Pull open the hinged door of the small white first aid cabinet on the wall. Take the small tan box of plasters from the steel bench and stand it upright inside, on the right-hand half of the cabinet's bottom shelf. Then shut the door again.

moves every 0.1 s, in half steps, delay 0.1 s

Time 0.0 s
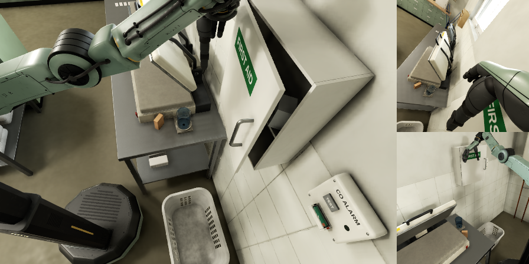C558 R511597383500600500510500600115t519487648i527625649m505626650r484626645e440584349

hold
R500498500504498498500t500503501i500496501m500496500r500496500
R501494497509496496500t500507501i500493501m500493500r500493500
R504494494517494493500t500510501i500491500m500490500r500490500
R503494492521494489500t500510500i500491500m500490500r500490500
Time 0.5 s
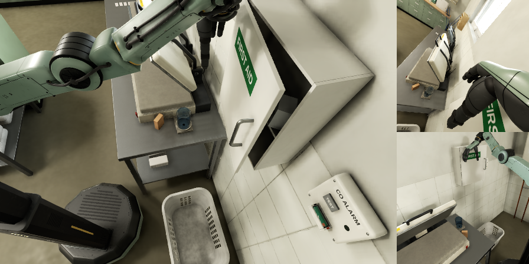C558 R512595383503600507507493600104t520495649i527617650m505618650r484619645e441587347

R501496491522494486500t500510500i500491500m500490500r500490500
R498498490523494484500t500510500i500490500m500490500r500490500
R497498488523494482500t500511500i500490500m500489500r500490500
R497502484523496477500t500511500i500490500m500489500r500490500
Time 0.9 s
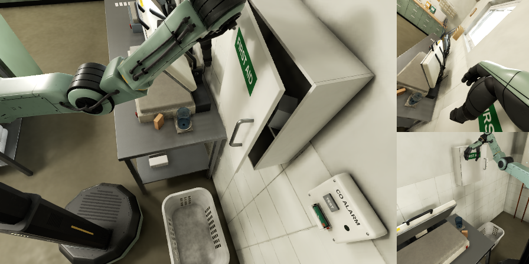C558 R512595381515596524500476597077t520508649i527604650m505605650r484605645e445604341

R498506479524498475500t500510500i500490500m500489500r500489500
R497512473518502471500t500508500i500496500m500495500r500495500
R498516468510506468500t500502500i500496500m500495500r500495500
R494520466506508467500t500502500i500497500
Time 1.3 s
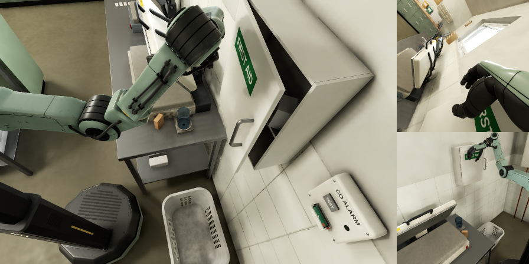C558 R513596376537586535495464593058t520518649i527596650m505595650r484596645e445623333

R493522464499510468500t500502500m500499500
R494524461495512467500t501512498i500493499m500497499
R496526460491514467500t500500499i500499500m500499500
R494528461489514470500t500498500m500500501
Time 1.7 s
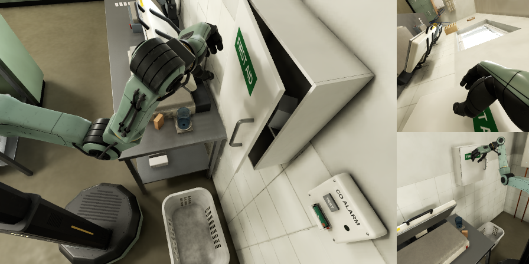C558 R513601367561574528495468595047t520525648i527590650m505591649r484593645e442640328

R495526463488516471500m500501500
R495526463486516471500
R495528463486516471500
R494530461488516471500
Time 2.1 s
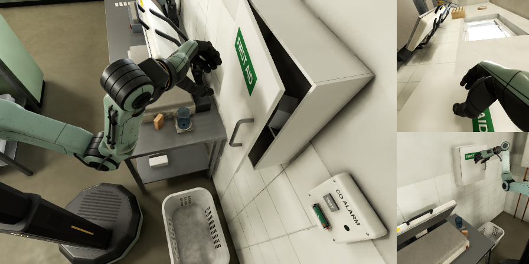C558 R513606358579560513500478598053t520520648i527592650m505592649r484593645e438654326

R496530460486518471500
R497528462487518473500
R495528463487518473500
R495530463484518472500
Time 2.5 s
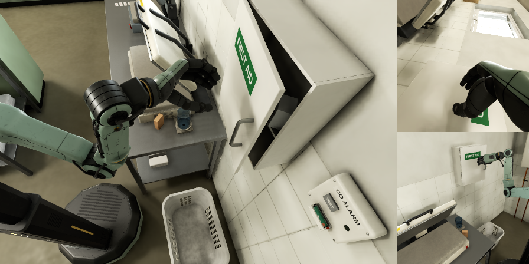C558 R512612349591542496510487599053t520520648i527592650m505592649r484593645e431668326

R497530462484518472500
R497528462487518473500
R498528464487518473500
R499526466485518476500
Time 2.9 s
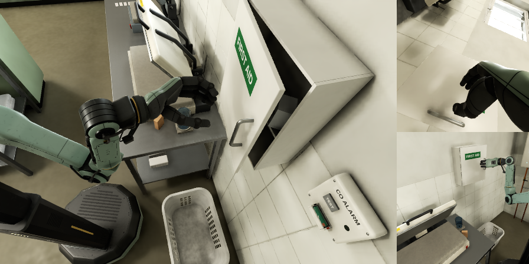C558 R512617339596520480522495597053t520520648i527592650m505592649r484593645e421682328

R498524470487516479500
R496520476490512480500
R498516479491510484500
R497512484493510488500
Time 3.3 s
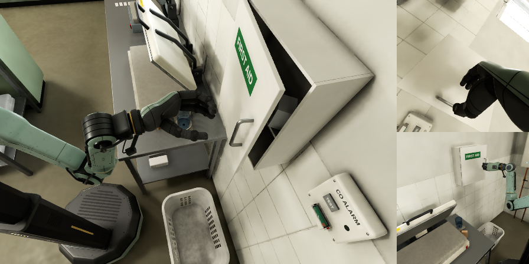C558 R511621333595504469531499595053t520520648i527592650m505592649r484593645e413692329

R500510489494508492500
R500506496
hold
hold
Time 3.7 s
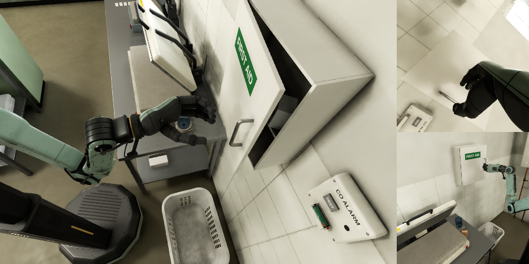C558 R511622332594500466534500594053t520520648i527592650m505592649r484593645e410694330

R511500495t500502500i500497500m500499500r500498500
R524500494t500505500i500494500m500496500r500495500
R537502491500498500500t500505500r500495500
R545502488t500504500i500494500m500496500r500495500
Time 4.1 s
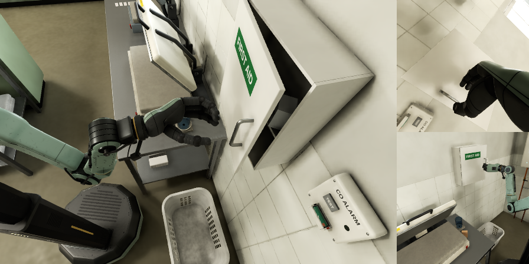C558 R515622331594500466534500594047t520523648i527588650m505590649r484590646e411693330

R546502485t500504500i500494500m500496500r500495500
R546500485i500494500m500496500r500495500
R540500487t500503500i500494500m500496500r500495500
R533500491t500504500i500494500m500496500r500495500
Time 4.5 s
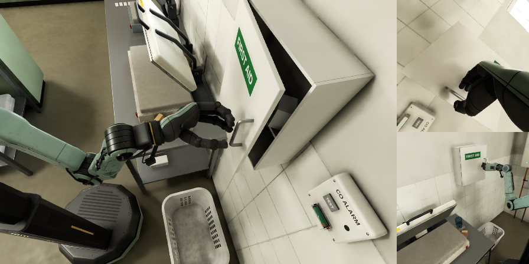C558 R526623327594500467533500594035t520528649i527579650m505584649r484583646e416689328

R525500492i500494500m500496500r500495500
R517500493t499504500i500494499m500496500r500495500
R509498496t499504500i500494499m500496500r500495500
R502498499t500504500i500495500m500496500r500495500
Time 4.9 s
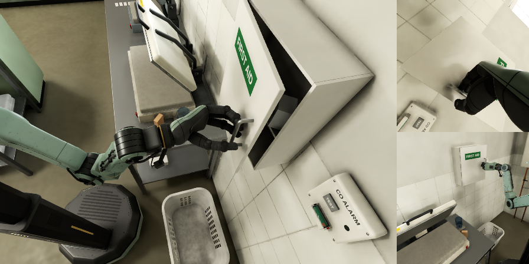C558 R531623326594500467533500594024t519532649i527572649m505579649r484576646e417687328

Rt500504500m500496500r500495500
Rt500504500i500496500m500496500r500495500
Rt500505500i500495500m500496500r500495500
Rt500505500i500495500m500496500r500495500
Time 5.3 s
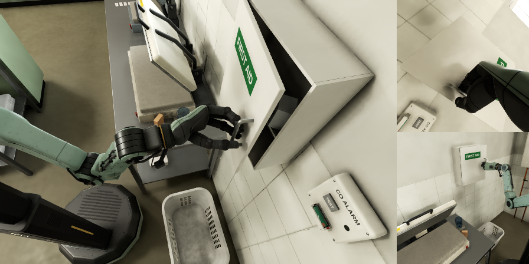C558 R531623326594500467533500594014t520538649i527566650m505574649r484570646e417687328

Rt500505500i500495500m500496500r500495500
Rt500505500i500499500m500496500r500494500
R497500499t500505500i500501500m500496500
R491500499502502499500t500505500m500496500
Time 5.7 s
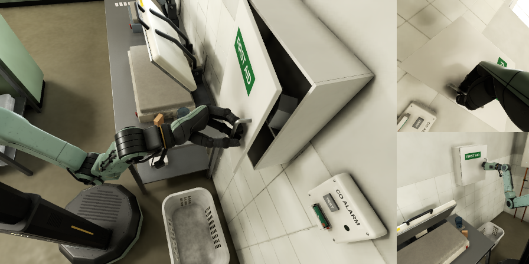C558 R531623326594500467533500594003t520544649i527564650m505569650r484563646e417687328

R481500501502506499500t500505500m500496500
R469498504500512500500t500505500m500496500
R459500506500516500500t500501500i500499500m500498500
R446500512500520500500t501514495i500491497m500498499r500497499
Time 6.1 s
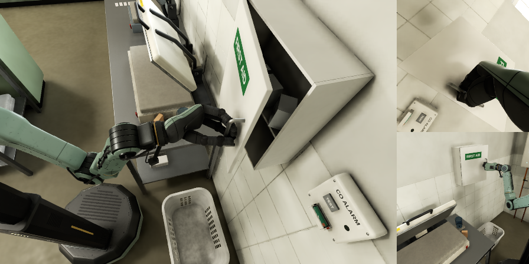C558 R524623326591500459541500591000t520547649i527565650m505564650r484563646e415690330

R435500516500526500500t503528487i499483492m500494496r500495498
R425500523500530500500t505537480i499478489m500491495r501494497
R417498530500534500500r501494497
R415498540500534500500t506534482r501495498
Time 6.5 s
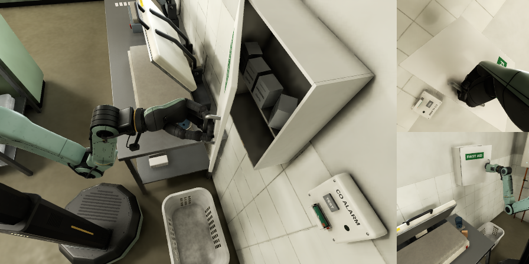C558 R510623328582500443557500582000t518552647i526562649m505560647r484561645e411695337

R417498546500534500500r501496498
R420498551500532500500i500478490
R422498557500532500500
R426498561500530500500
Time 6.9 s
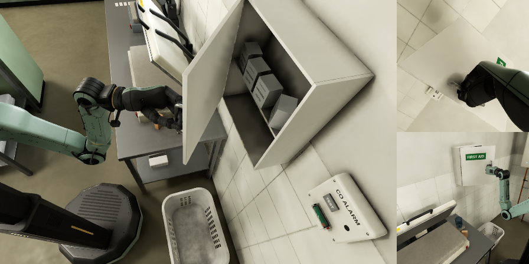C558 R489623337564500423577500564000t519552647i528562650m505559647r484561645e404700357

R430500566500528500500r500497499
R434500569500526500500
R438500574500522500500
R445500575500520500500i497478489m501495498
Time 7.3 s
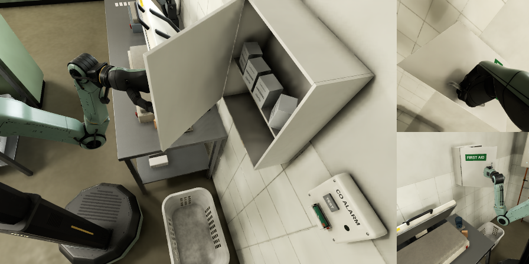C558 R474623351549500413587500549000t519553647i529562650m505559647r484561645e398700375

R451500575500518500500r501496498
R459500572498514501500
R466500569498510501500t506534482i498477489r500497499
R473500559500506500500r500498499
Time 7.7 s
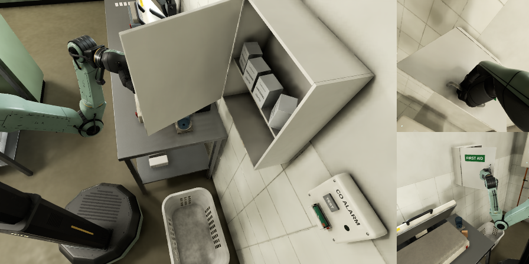C558 R464623367540500408592500540000t519553647i527562650m505559647r484560645e391698388

R479498552500504500500
R484498546i499476488
R488498538500502500500
R490500528
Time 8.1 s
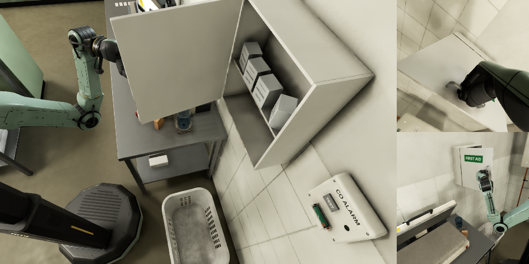C558 R460623376538500407593500538000t518553647i527563650m505559647r484560644e388697393

R493500520
Rr500499500
hold
Ri499475488
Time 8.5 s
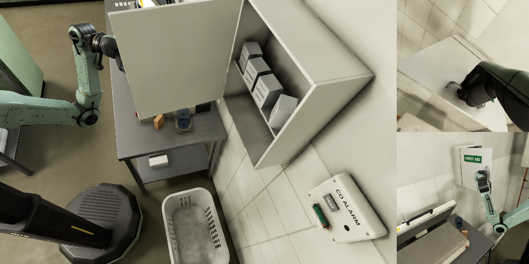C558 R459623379537500407593500537000t518554647i527563650m505560647r484560645e387696395

Rr500498499
Rt505526488i499481492m501496498
R499498503t501509497i500493498m500499500r500499500
Rt500499500i501500500m499500500r500501500
R497500503m500501500
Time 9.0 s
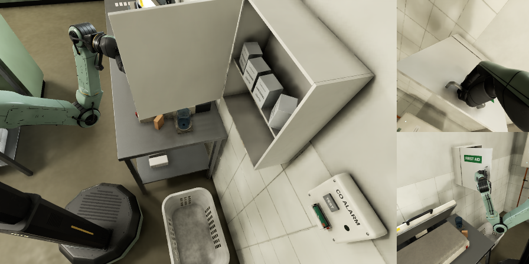C558 R459623380537500407593500537000t518552647i527564651m505560648r484560645e387696395

Rt500500499i500500499r500502500
R497500503t500500499i499501499m500502500r500502500
Rt500498500i499503500m500503500r500504500
R498500505t500493501i500507500m500508501r500509500
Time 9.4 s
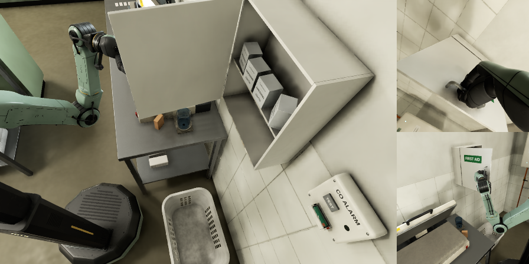C558 R459623380537500407593500537000t519551647i527565650m505561647r484562645e387696396

R498500505t500488501i500509500m500511501r500513501
R497500508t501486501i500511500m500514502r500514501
R495498513t501486501i500511500m500513501r500512500
R489498524t501487501i500511500m500512501r500511500
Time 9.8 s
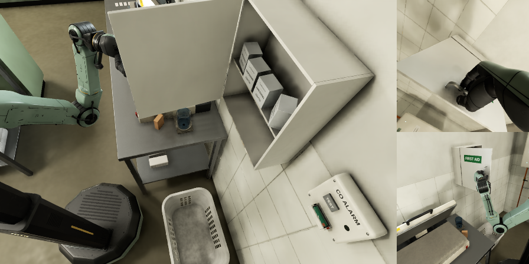C558 R458623382538500407593500538020t519537648i527577650m505576649r484577645e386696397

R484502535t500488500i500511500m500511500r500511500
R483514542500492504500t500488500i500511500m500511500r500511500
R483526542499484507500t500488500i500511500m500511500r500511500
R483542537496476510500t500490500i500509500m500510500r500509500
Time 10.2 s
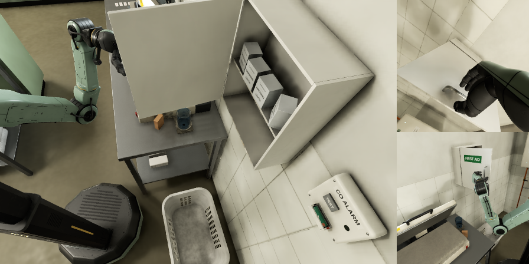C558 R455625390541501409591502541050t519521648i527591650m505591649r484592645e381697399

R486558530497470514500r500506500
R491566525498468516500
R495570524496468517500
R497572525496468517500
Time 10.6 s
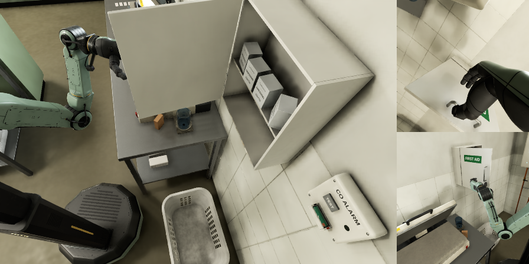C558 R453638397561504421579512561065t519514648i527598650m505599650r484599645e373705391

R499574522496468517500
R500574520498468516500
R501574517498468516500
R503574516496466517500
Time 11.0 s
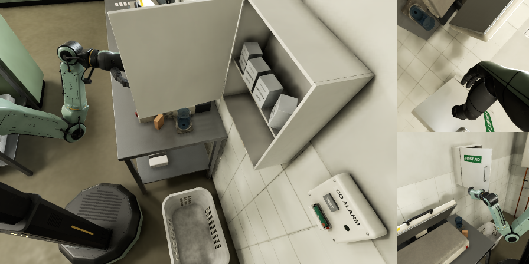C558 R454653402576509435562522575066t519514648i527598650m505599649r484599645e369710382

R503574516496466517500
R502574514498468516500
R499574513498468516500
R498572512498466516500
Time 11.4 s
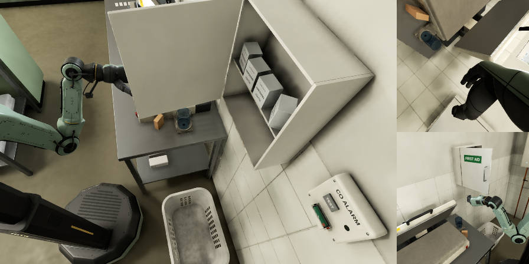C558 R455672408589519458535531588066t519514648i527598650m505599649r484599645e361717366

R500570511498466516500
R499568509500466515500
R497570508500466515500
R496568506500466515500
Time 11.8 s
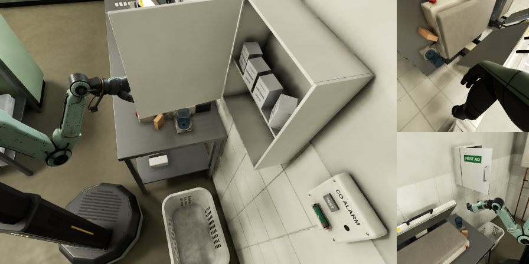C558 R454688411594529482507535594066t519514648i527598650m505599649r484599645e356719355

R496568506500466515500
R494568507500466515500
R494568507500466515500
R496566506502466514500
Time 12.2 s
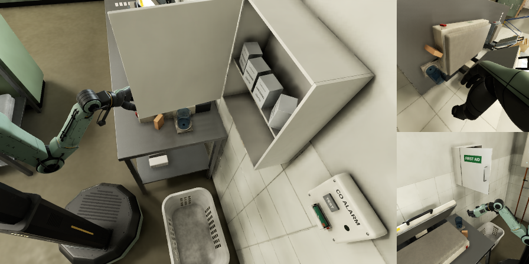C558 R453703414592540506479534592066t519514648i527598650m505599649r484599645e351720350

R495568504503466516500
R495568504502466514500
R495568504502466514500
R495568504502466514500
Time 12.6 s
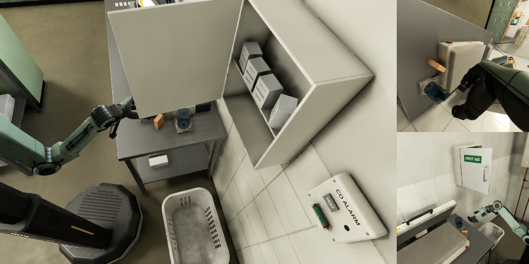C558 R452717415584548527455530584066t519514648i527598650m505599649r484599645e351720348

R495566504504466514500
R495568504504466514500
R495568504504466514500
R495566504504468514500
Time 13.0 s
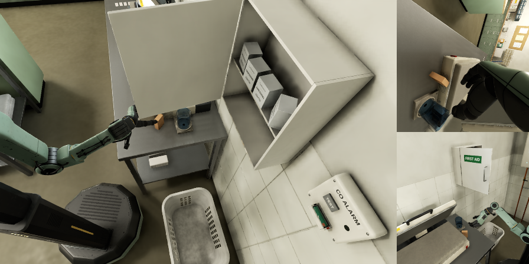C558 R450734417566555551429521568066t519514648i527598650m505599649r484599645e358719349

R497564503503468512500
R496560502503470512500
R496554502505474511500
R496546502504478509500
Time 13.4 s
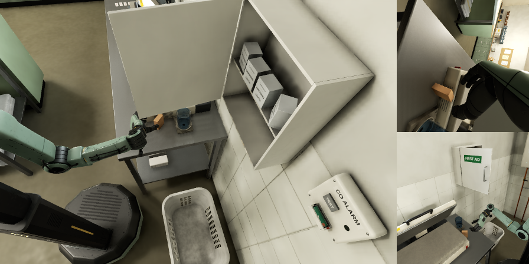C558 R448748419546558567414512549066t519514648i527598650m505599649r484599645e367718350

R496538502500480506500
R499530503500484504500
R499522503500490504500
R498512501
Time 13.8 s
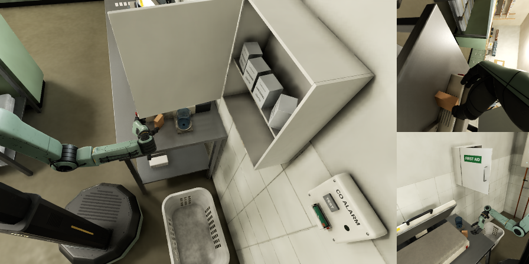C558 R447756420534558574407507537066t519514648i527598650m505599649r484599645e373716351

R500502500500498500500
hold
hold
R501508508500502500500t500504500i500498500m500499500r500498500
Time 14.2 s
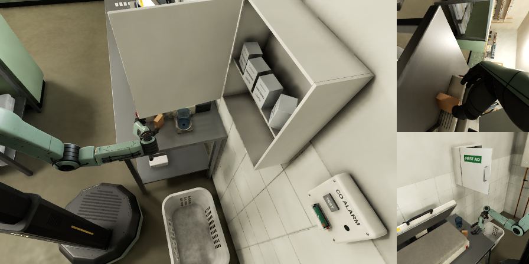C558 R447757420532558574407506536066t519514648i527598650m505599649r484599645e374716352

R506518519t500507500i500495500m500495500r500495500
R510526528498504501500r500495500
R512530534t500504500i500495500m500495500r500495500
R513532536500502500500t500503500i500495500m500495500r500495500
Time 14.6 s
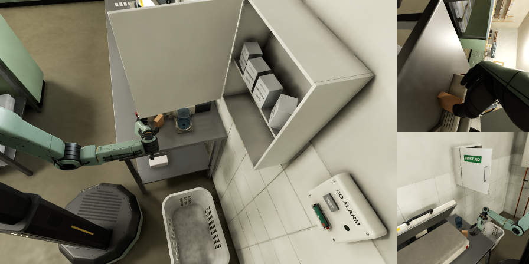C558 R449762424534559573408506538055t519520648i527594650m505594650r484595645e376715354

R516530537t500503500i500495500m500495500r500495500
R516526532500502500500t500503500i500495500m500495500r500495500
R513520527t500503500i500495500m500496500r500495500
R509516520t500503500i500495500m500496500r500495500
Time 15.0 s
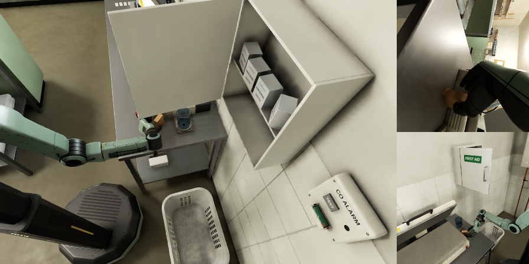C558 R452768432534559573408506538045t520523648i527587650m505588650r484588645e382713357

R506510515t500504500i500495500m500496500r500495500
R503506507t500504500i500495500m500496500r500495500
Rt500504500i500495500m500496500r500495500
Rt500504500i500495500m500496500r500495500
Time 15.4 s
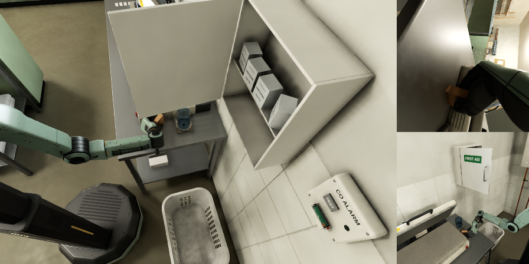C558 R453770435534559573408506539035t520528649i527581650m505583650r484582645e383712358

Rt500504500i500495500m500496500r500495500
Rt500504500i501494500m500496500r500495500
Rt500504500i501494500m500496500r500495500
Rt500499500i500500499m500496500r500495500
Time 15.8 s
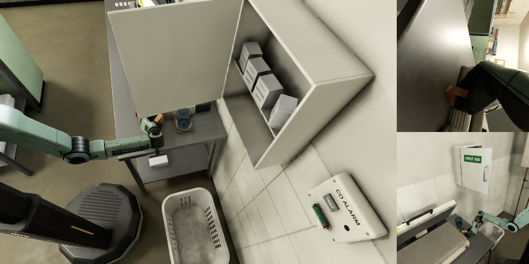C558 R453770435534559573408506539027t520531649i527576650m505578650r484576645e383712358

Rm500496500r500495500
Rm500496500r500495500
Ri500501500m500496500r500495500
Rt500501500m500495500r500501500
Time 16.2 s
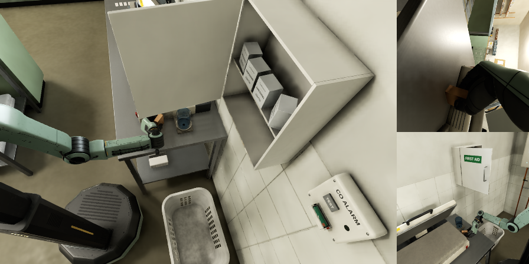C558 R453770435534559573408506539026t520529649i527576649m505573650r484569646e383712358

Ri500501501m500495500r500502500
Rt500506499m500500499r500501500
Rt500511498i500497499m500500499r500498499
Rt501515497i500494498m500498498
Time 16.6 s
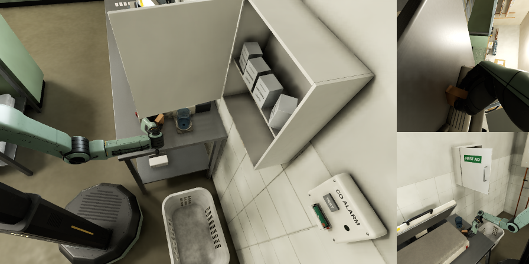C558 R453770435534559573408506538025t520530649i527577650m505572650r484570646e383712358

Rt501512497m500495498
Rt500512498i500494499m500494498
hold
Rm501494498
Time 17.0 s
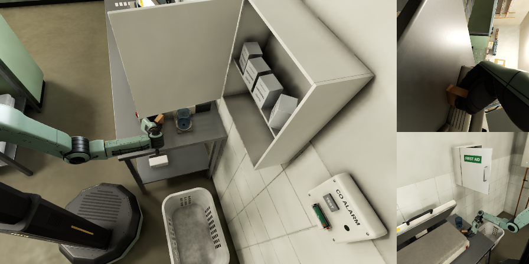C558 R453770435534559573408506538022t520532649i527575650m505572650r484569645e383712358

R500498500t500512497
R499484498
R498468494
R501452487500502500500
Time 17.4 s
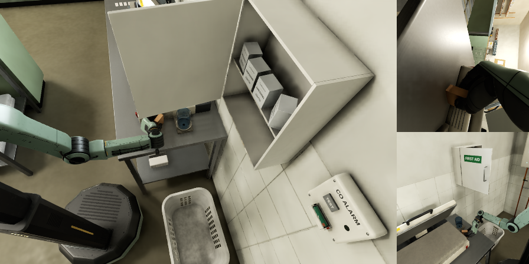C558 R453769434534559573408506538022t520532649i527575650m505572650r484569645e383712358

R507440475501506502500
R519432457503512501500
R530430442502514499500
R535432433500516500500
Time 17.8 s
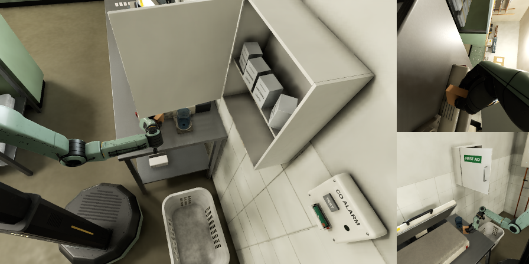C558 R455756429538559571410506543022t520532649i527575650m505572650r484569645e380714355

R540434431501516502500
R543436432500516500500
R547438432500518500500
R549440432500518500500
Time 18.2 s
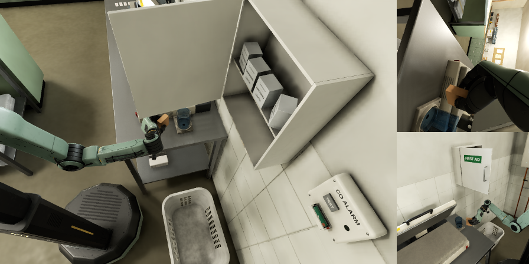C558 R465740411547559566417505555022t520532649i527575650m505572650r484569645e382713349

R549438432500516500500
R550438433500516500500
R553440434500518500500
R553440436501518497500
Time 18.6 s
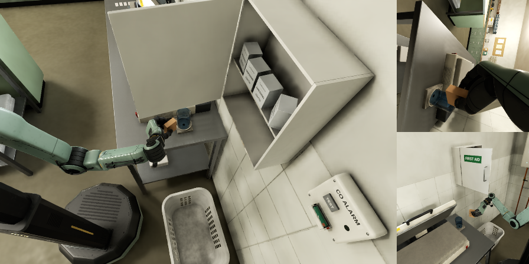C558 R475728398554559560423505564022t520532649i527575650m505572650r484569645e387711346

R553440436501518497500
R553440436500518500500
R554438438500518500500
R552436439500518500500
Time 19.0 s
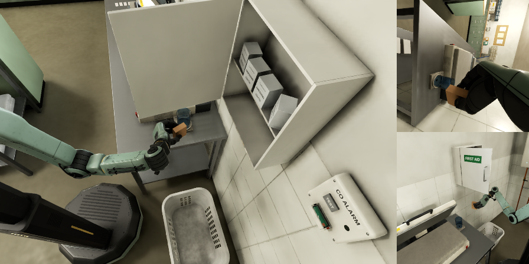C558 R489712381563559551434505575022t520532649i527575650m505572650r484569645e397705339

R551434442500520500500
R552432443499520498500
R551430446499520498500
R550426449500520500500
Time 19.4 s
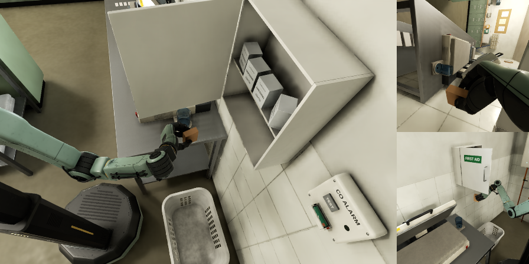C558 R501698368570559542446505584022t520532649i527575650m505572650r484569645e407698333

R550424453500520500500
R549420456499522498500
R546418459499522498500
R545416462500522500500
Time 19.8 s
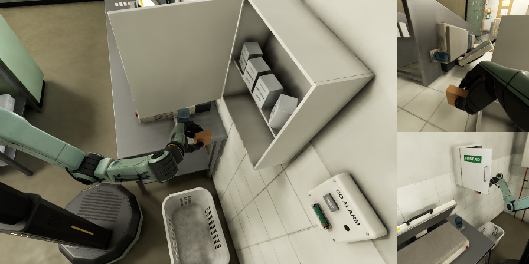C558 R512681357575559530460505591022t520532649i527575650m505572650r484569645e416688328

R544416464500522500500
R539422468497520499500
R534432473497518499500
R530442479499514498500
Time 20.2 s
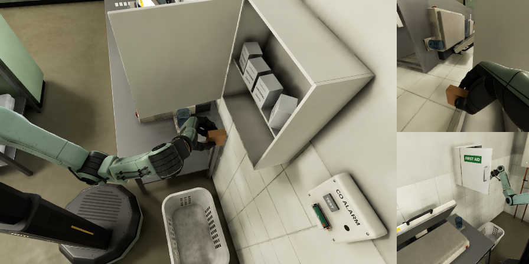C558 R521663349579559518474506596022t520532649i527575650m505572650r484569645e425678325

R525450481500512500500
R519462483500510500500
R513472490499508498500
R507484495
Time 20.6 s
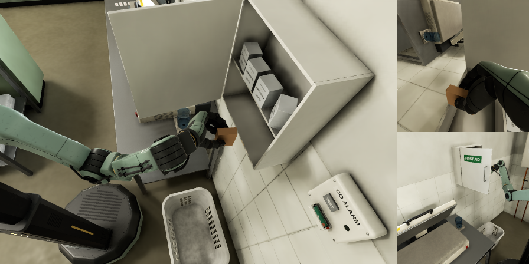C558 R527653344580559511482506598022t520532649i527575650m505572650r484569645e429671324

hold
hold
hold
R513502501
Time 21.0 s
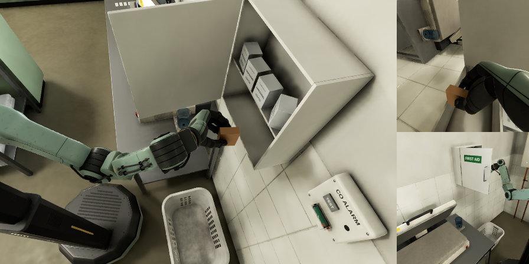C558 R527652344580559510484506598022t520532649i527575650m505572650r484569645e429671324

R528502505
R542502508498498501500t499512497m500493497
R553502508
R562502509497500499500
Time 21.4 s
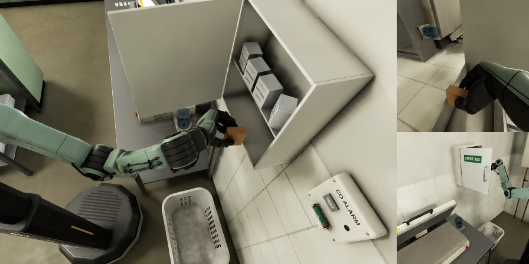C558 R536652345580560510483507598022t520532649i527575650m505571650r484569645e433665325

R567502509
R565500510
R558500508499500498500r501500500
R548500506
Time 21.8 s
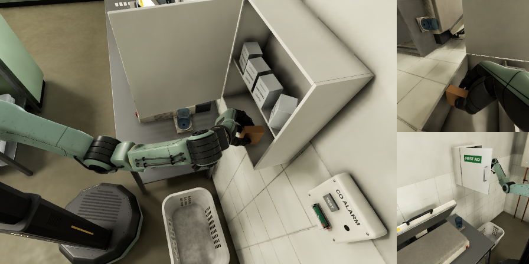C558 R551653347580559510482507598022t520532649i527575650m505571650r484569645e438652327

R536502504
R525506503
R514508503
R507510501
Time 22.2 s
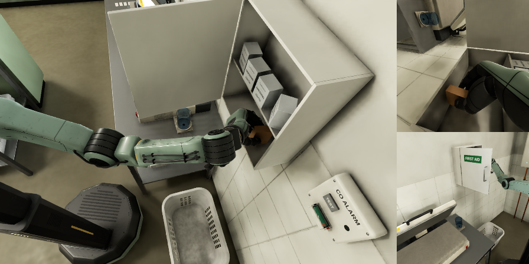C558 R557654348580559510482508598022t520532649i527575650m505571650r484569645e441646327

R504508500
R502506499
R500504500
hold
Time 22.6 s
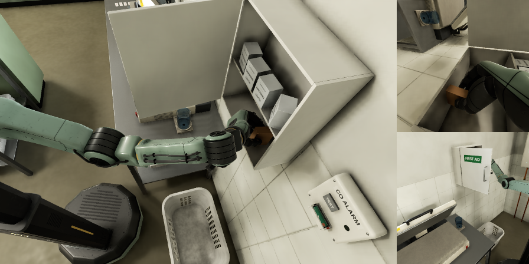C558 R557656348580559510483508598022t519532649i527575650m505571650r484570645e441646328

hold
R499502498t500506499i500497499m500496499
Rt501500500i500501500m500499500
R497502499t500499500m500501500r500501500
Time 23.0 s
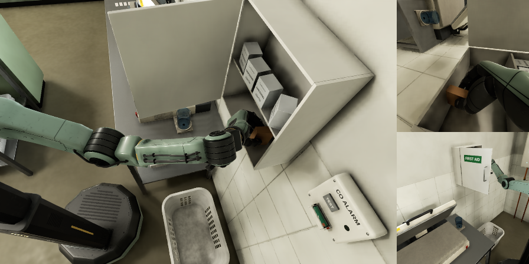C558 R557656348580559510483508598023t519531649i527575650m505572650r484570645e441646328

R496502500i500501500
R495500498t500500499i500501500m500501500r500502500
R495500498t500499500i500501500m500501500r500502500
R490500498t500495500i500505500m500505499r500505500
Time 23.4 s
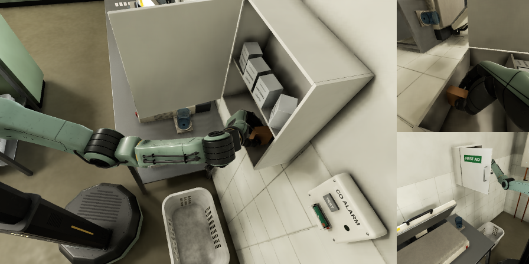C558 R557656348580559509483508598026t519530649i527577650m505574650r484572645e440647328

R486500497t500493500i500508500m500512499r500511500
R480498498t500492500i500510500m501514500r500515500
R473496498t500493500i500509500m501512500r500512500
R462498497t500497500r500509500
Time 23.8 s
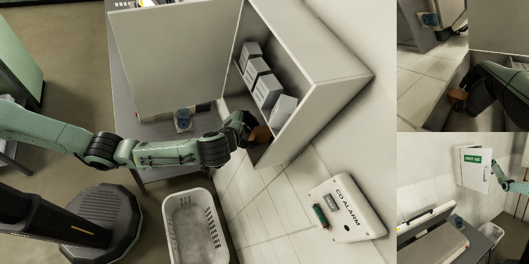C558 R552656347580559509483508598048t519521649i527588650m505588650r484587645e438653327

R453496496
R448498494t501501500
R446498495
R452498494
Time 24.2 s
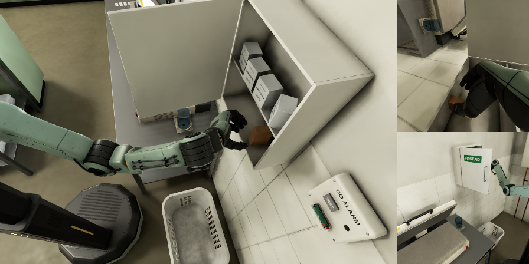C558 R541655346580559509483508598051t519521649i527591650m506591650r484591645e434663326

R461498495
R478498499
hold
hold
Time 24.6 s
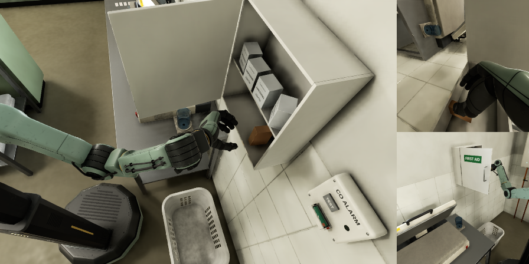C558 R536655345580559509483508598051t520521649i527591650m506591650r484591645e431667326

hold
R486512502500502494500
R467528505500508485500
R457542512500510478500
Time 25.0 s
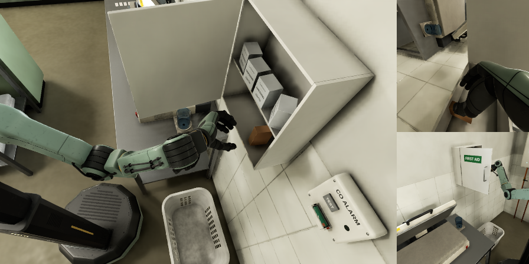C558 R533658346583555507486509599051t520521649i527591650m506591650r484591645e427674327

R455550517499512477500
R453556518499512477500
R454560519498512475500
R455562521498512475500
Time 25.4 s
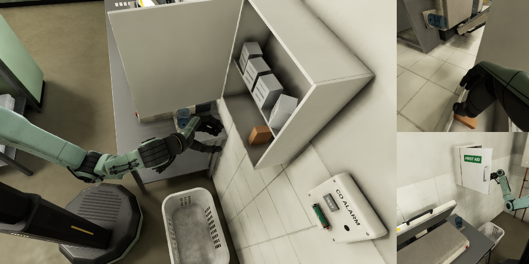C558 R523669349592538498497511599051t520521649i527591650m506591650r484591645e410695332

R452562525499514477500
R451562527497514477500
R450562530497514477500
R447558533497516477500
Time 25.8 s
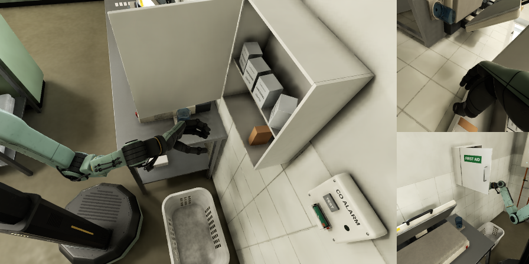C558 R513682355597522488510512599051t520521649i527591650m506591650r484591645e386711340

R443556539497518477500
R437548551498518479500
R431538562499520481500
R435520562497518484500
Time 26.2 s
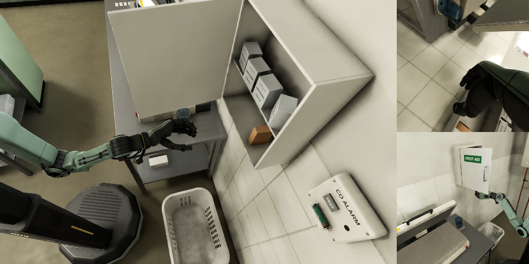C558 R499692365596506473526511596051t520521649i527591650m506591650r484591645e360719346

R445504556498512490500
R454496550500510494500
R457490546500510494500
R457482548500510496500
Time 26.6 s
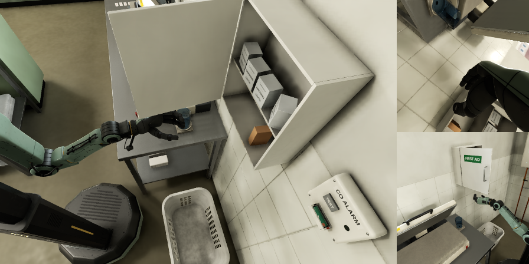C558 R487691376593500464536510593051t520521649i527591650m506591650r484591645e349720347

R457478548500512496500
R459474548500512496500
R461468547501512497500
R460464545501514497500
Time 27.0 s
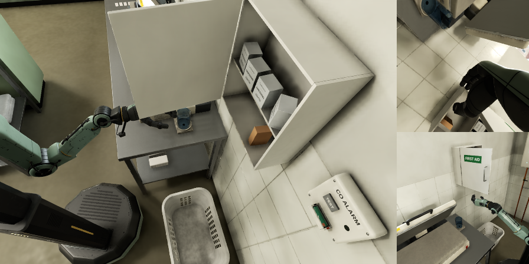C558 R478685387590498456544509589051t520521649i527591650m506591650r484591645e348720348

R456456545500518496500
R452438540501522493500
R451424529503524492500
R463420509503524492500
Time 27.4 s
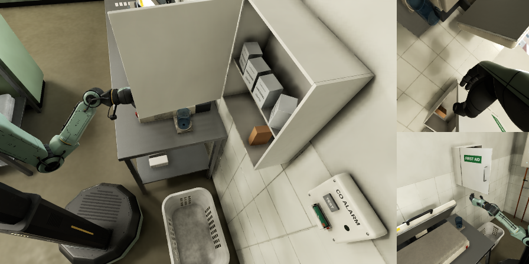C558 R467672395582494442558505581051t520521649i527591650m506591650r484591645e353720355

R475426491501522493500
R484436483502516495500
R488448481502512495500
R491460484500510496500
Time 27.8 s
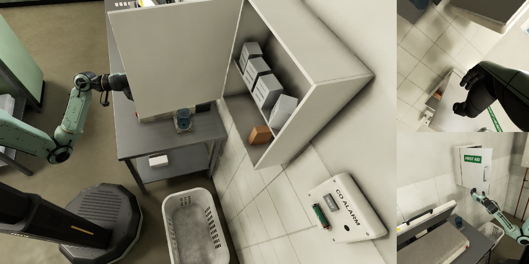C558 R462658391573492432568501573051t520521649i527591650m506591650r484591645e359718363

R494474490499508498500
R498488496
hold
hold
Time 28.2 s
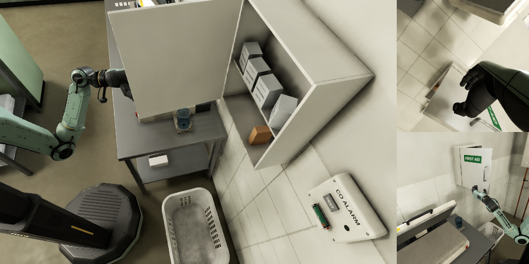C558 R461654390571492430570500571051t520521649i527591650m506591650r484591645e361717365

hold
R505500485
R510500468
R516500450500502500500
R521500437500504500500
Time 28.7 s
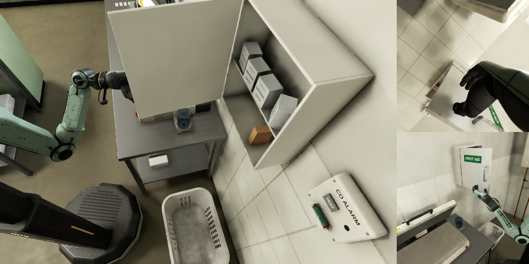C558 R463654385571491430571500571050t520522649i527591650m506591650r484591645e360718362

R532500426500504500500
R539500418500504500500
R545500416
R550500418
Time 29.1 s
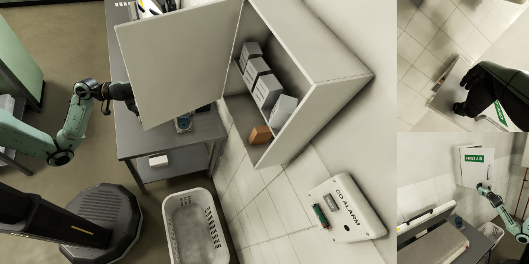C558 R470655368568492428573500569050t520522649i527591650m506591650r484591645e362718357

R558500421500496500500
R562500426500492500500
R568500430500486500500
R572500435500482500500
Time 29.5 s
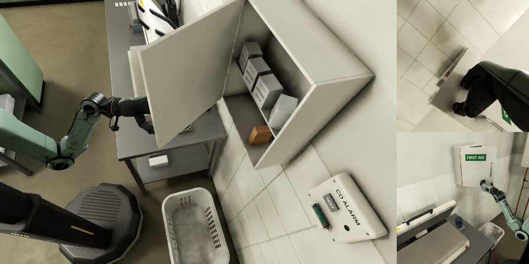C558 R483655351571492430570501571050t520521649i527591650m506591650r484591645e367718352

R572500444499482498500
R571500453501480497500
R572498459502476499500
R571498463500476500500
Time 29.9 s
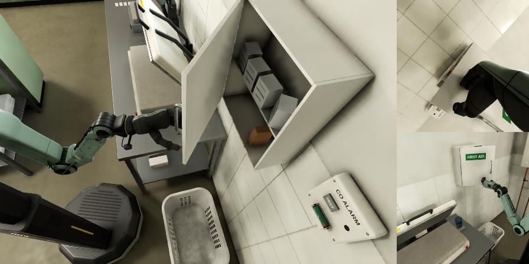C558 R500655340581491441559500581050t520521649i527591650m506591650r484591645e376715346

R574500469498474501500
R576500475500472500500
R573500478500472500500
R569500484500474500500
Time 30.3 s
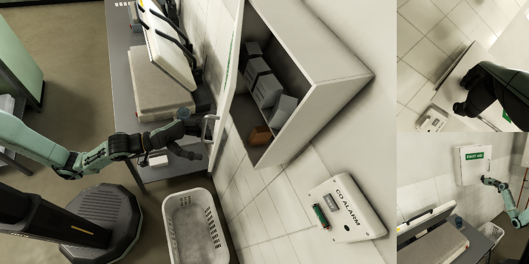C558 R516654333590491458542500591050t520521649i527591650m506591650r484591645e389710338

R565500490501474502500
R560500492501476502500
R552500495500478500500
R545500498500480500500
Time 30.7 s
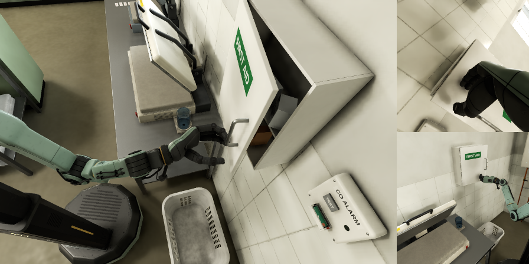C558 R531655332597491475525500597050t520521649i527591650m506591650r484591645e400703332

R538500502500484500500
R530498500500488500500
R522498501500490500500
R516500502500492500500
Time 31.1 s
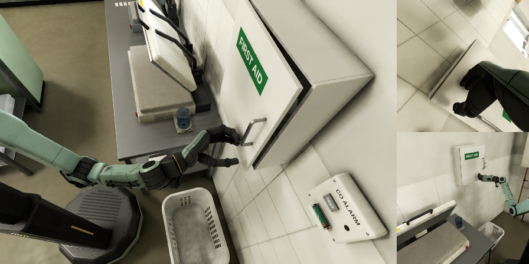C558 R539654332599491487513500599050t520521649i527591650m506591650r484591645e407697328

R512500502500494500500
R512500502500496500500
R509498501
R507500501
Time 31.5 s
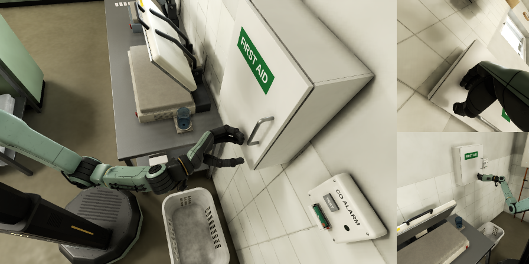C558 R542654332599491491509500600050t520521649i527590650m506591650r484591645e409695327

R505500502
hold
R504500500500500500500
Ri500502500
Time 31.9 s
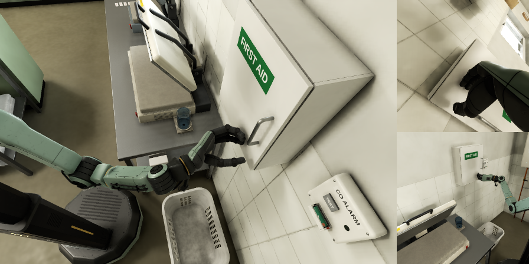C558 R542654333599491491509500600050t520521649i527589650m506591650r484591645e409695327

hold
R499502498i500503500
R485502495
R468500492
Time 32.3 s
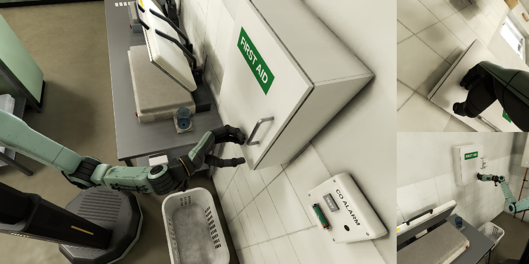C558 R541655332599491491509500600051t520521649i527592650m506591650r484591645e408695327

R452498488500500500500i500499500
R444498485
R442500485
R448500485
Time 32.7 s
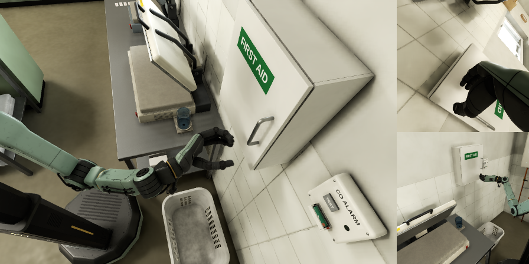C558 R529655329599491491509500600051t520521649i527591650m506591650r484591645e401701326

R456500488
R464500491
R471500493
R481498495
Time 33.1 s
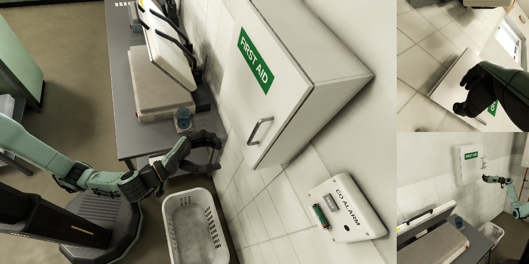C558 R521655327599491491509500600051t520521649i527591650m506591650r484591645e396704326

hold
hold
hold
hold
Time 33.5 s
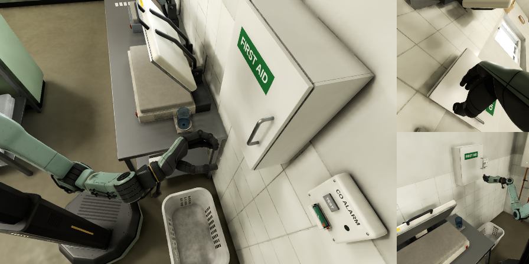C558 R520655327599491491509500600051t520521649i527591650m506591650r484591645e395705326

hold
hold
hold
hold
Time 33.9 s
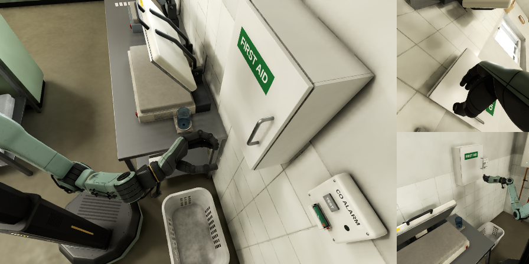C558 R520654327599491491509500600051t520521649i527591650m506591650r484591645e395705326

hold
hold
hold
hold
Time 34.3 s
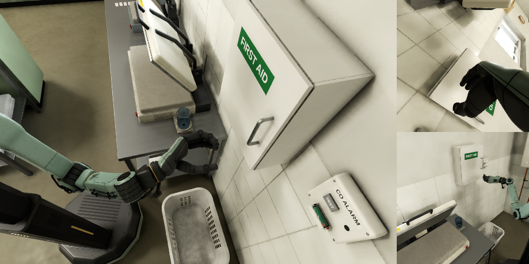C558 R520654327599491491509500600051t520521649i527591650m506591650r484591645e395705326

done
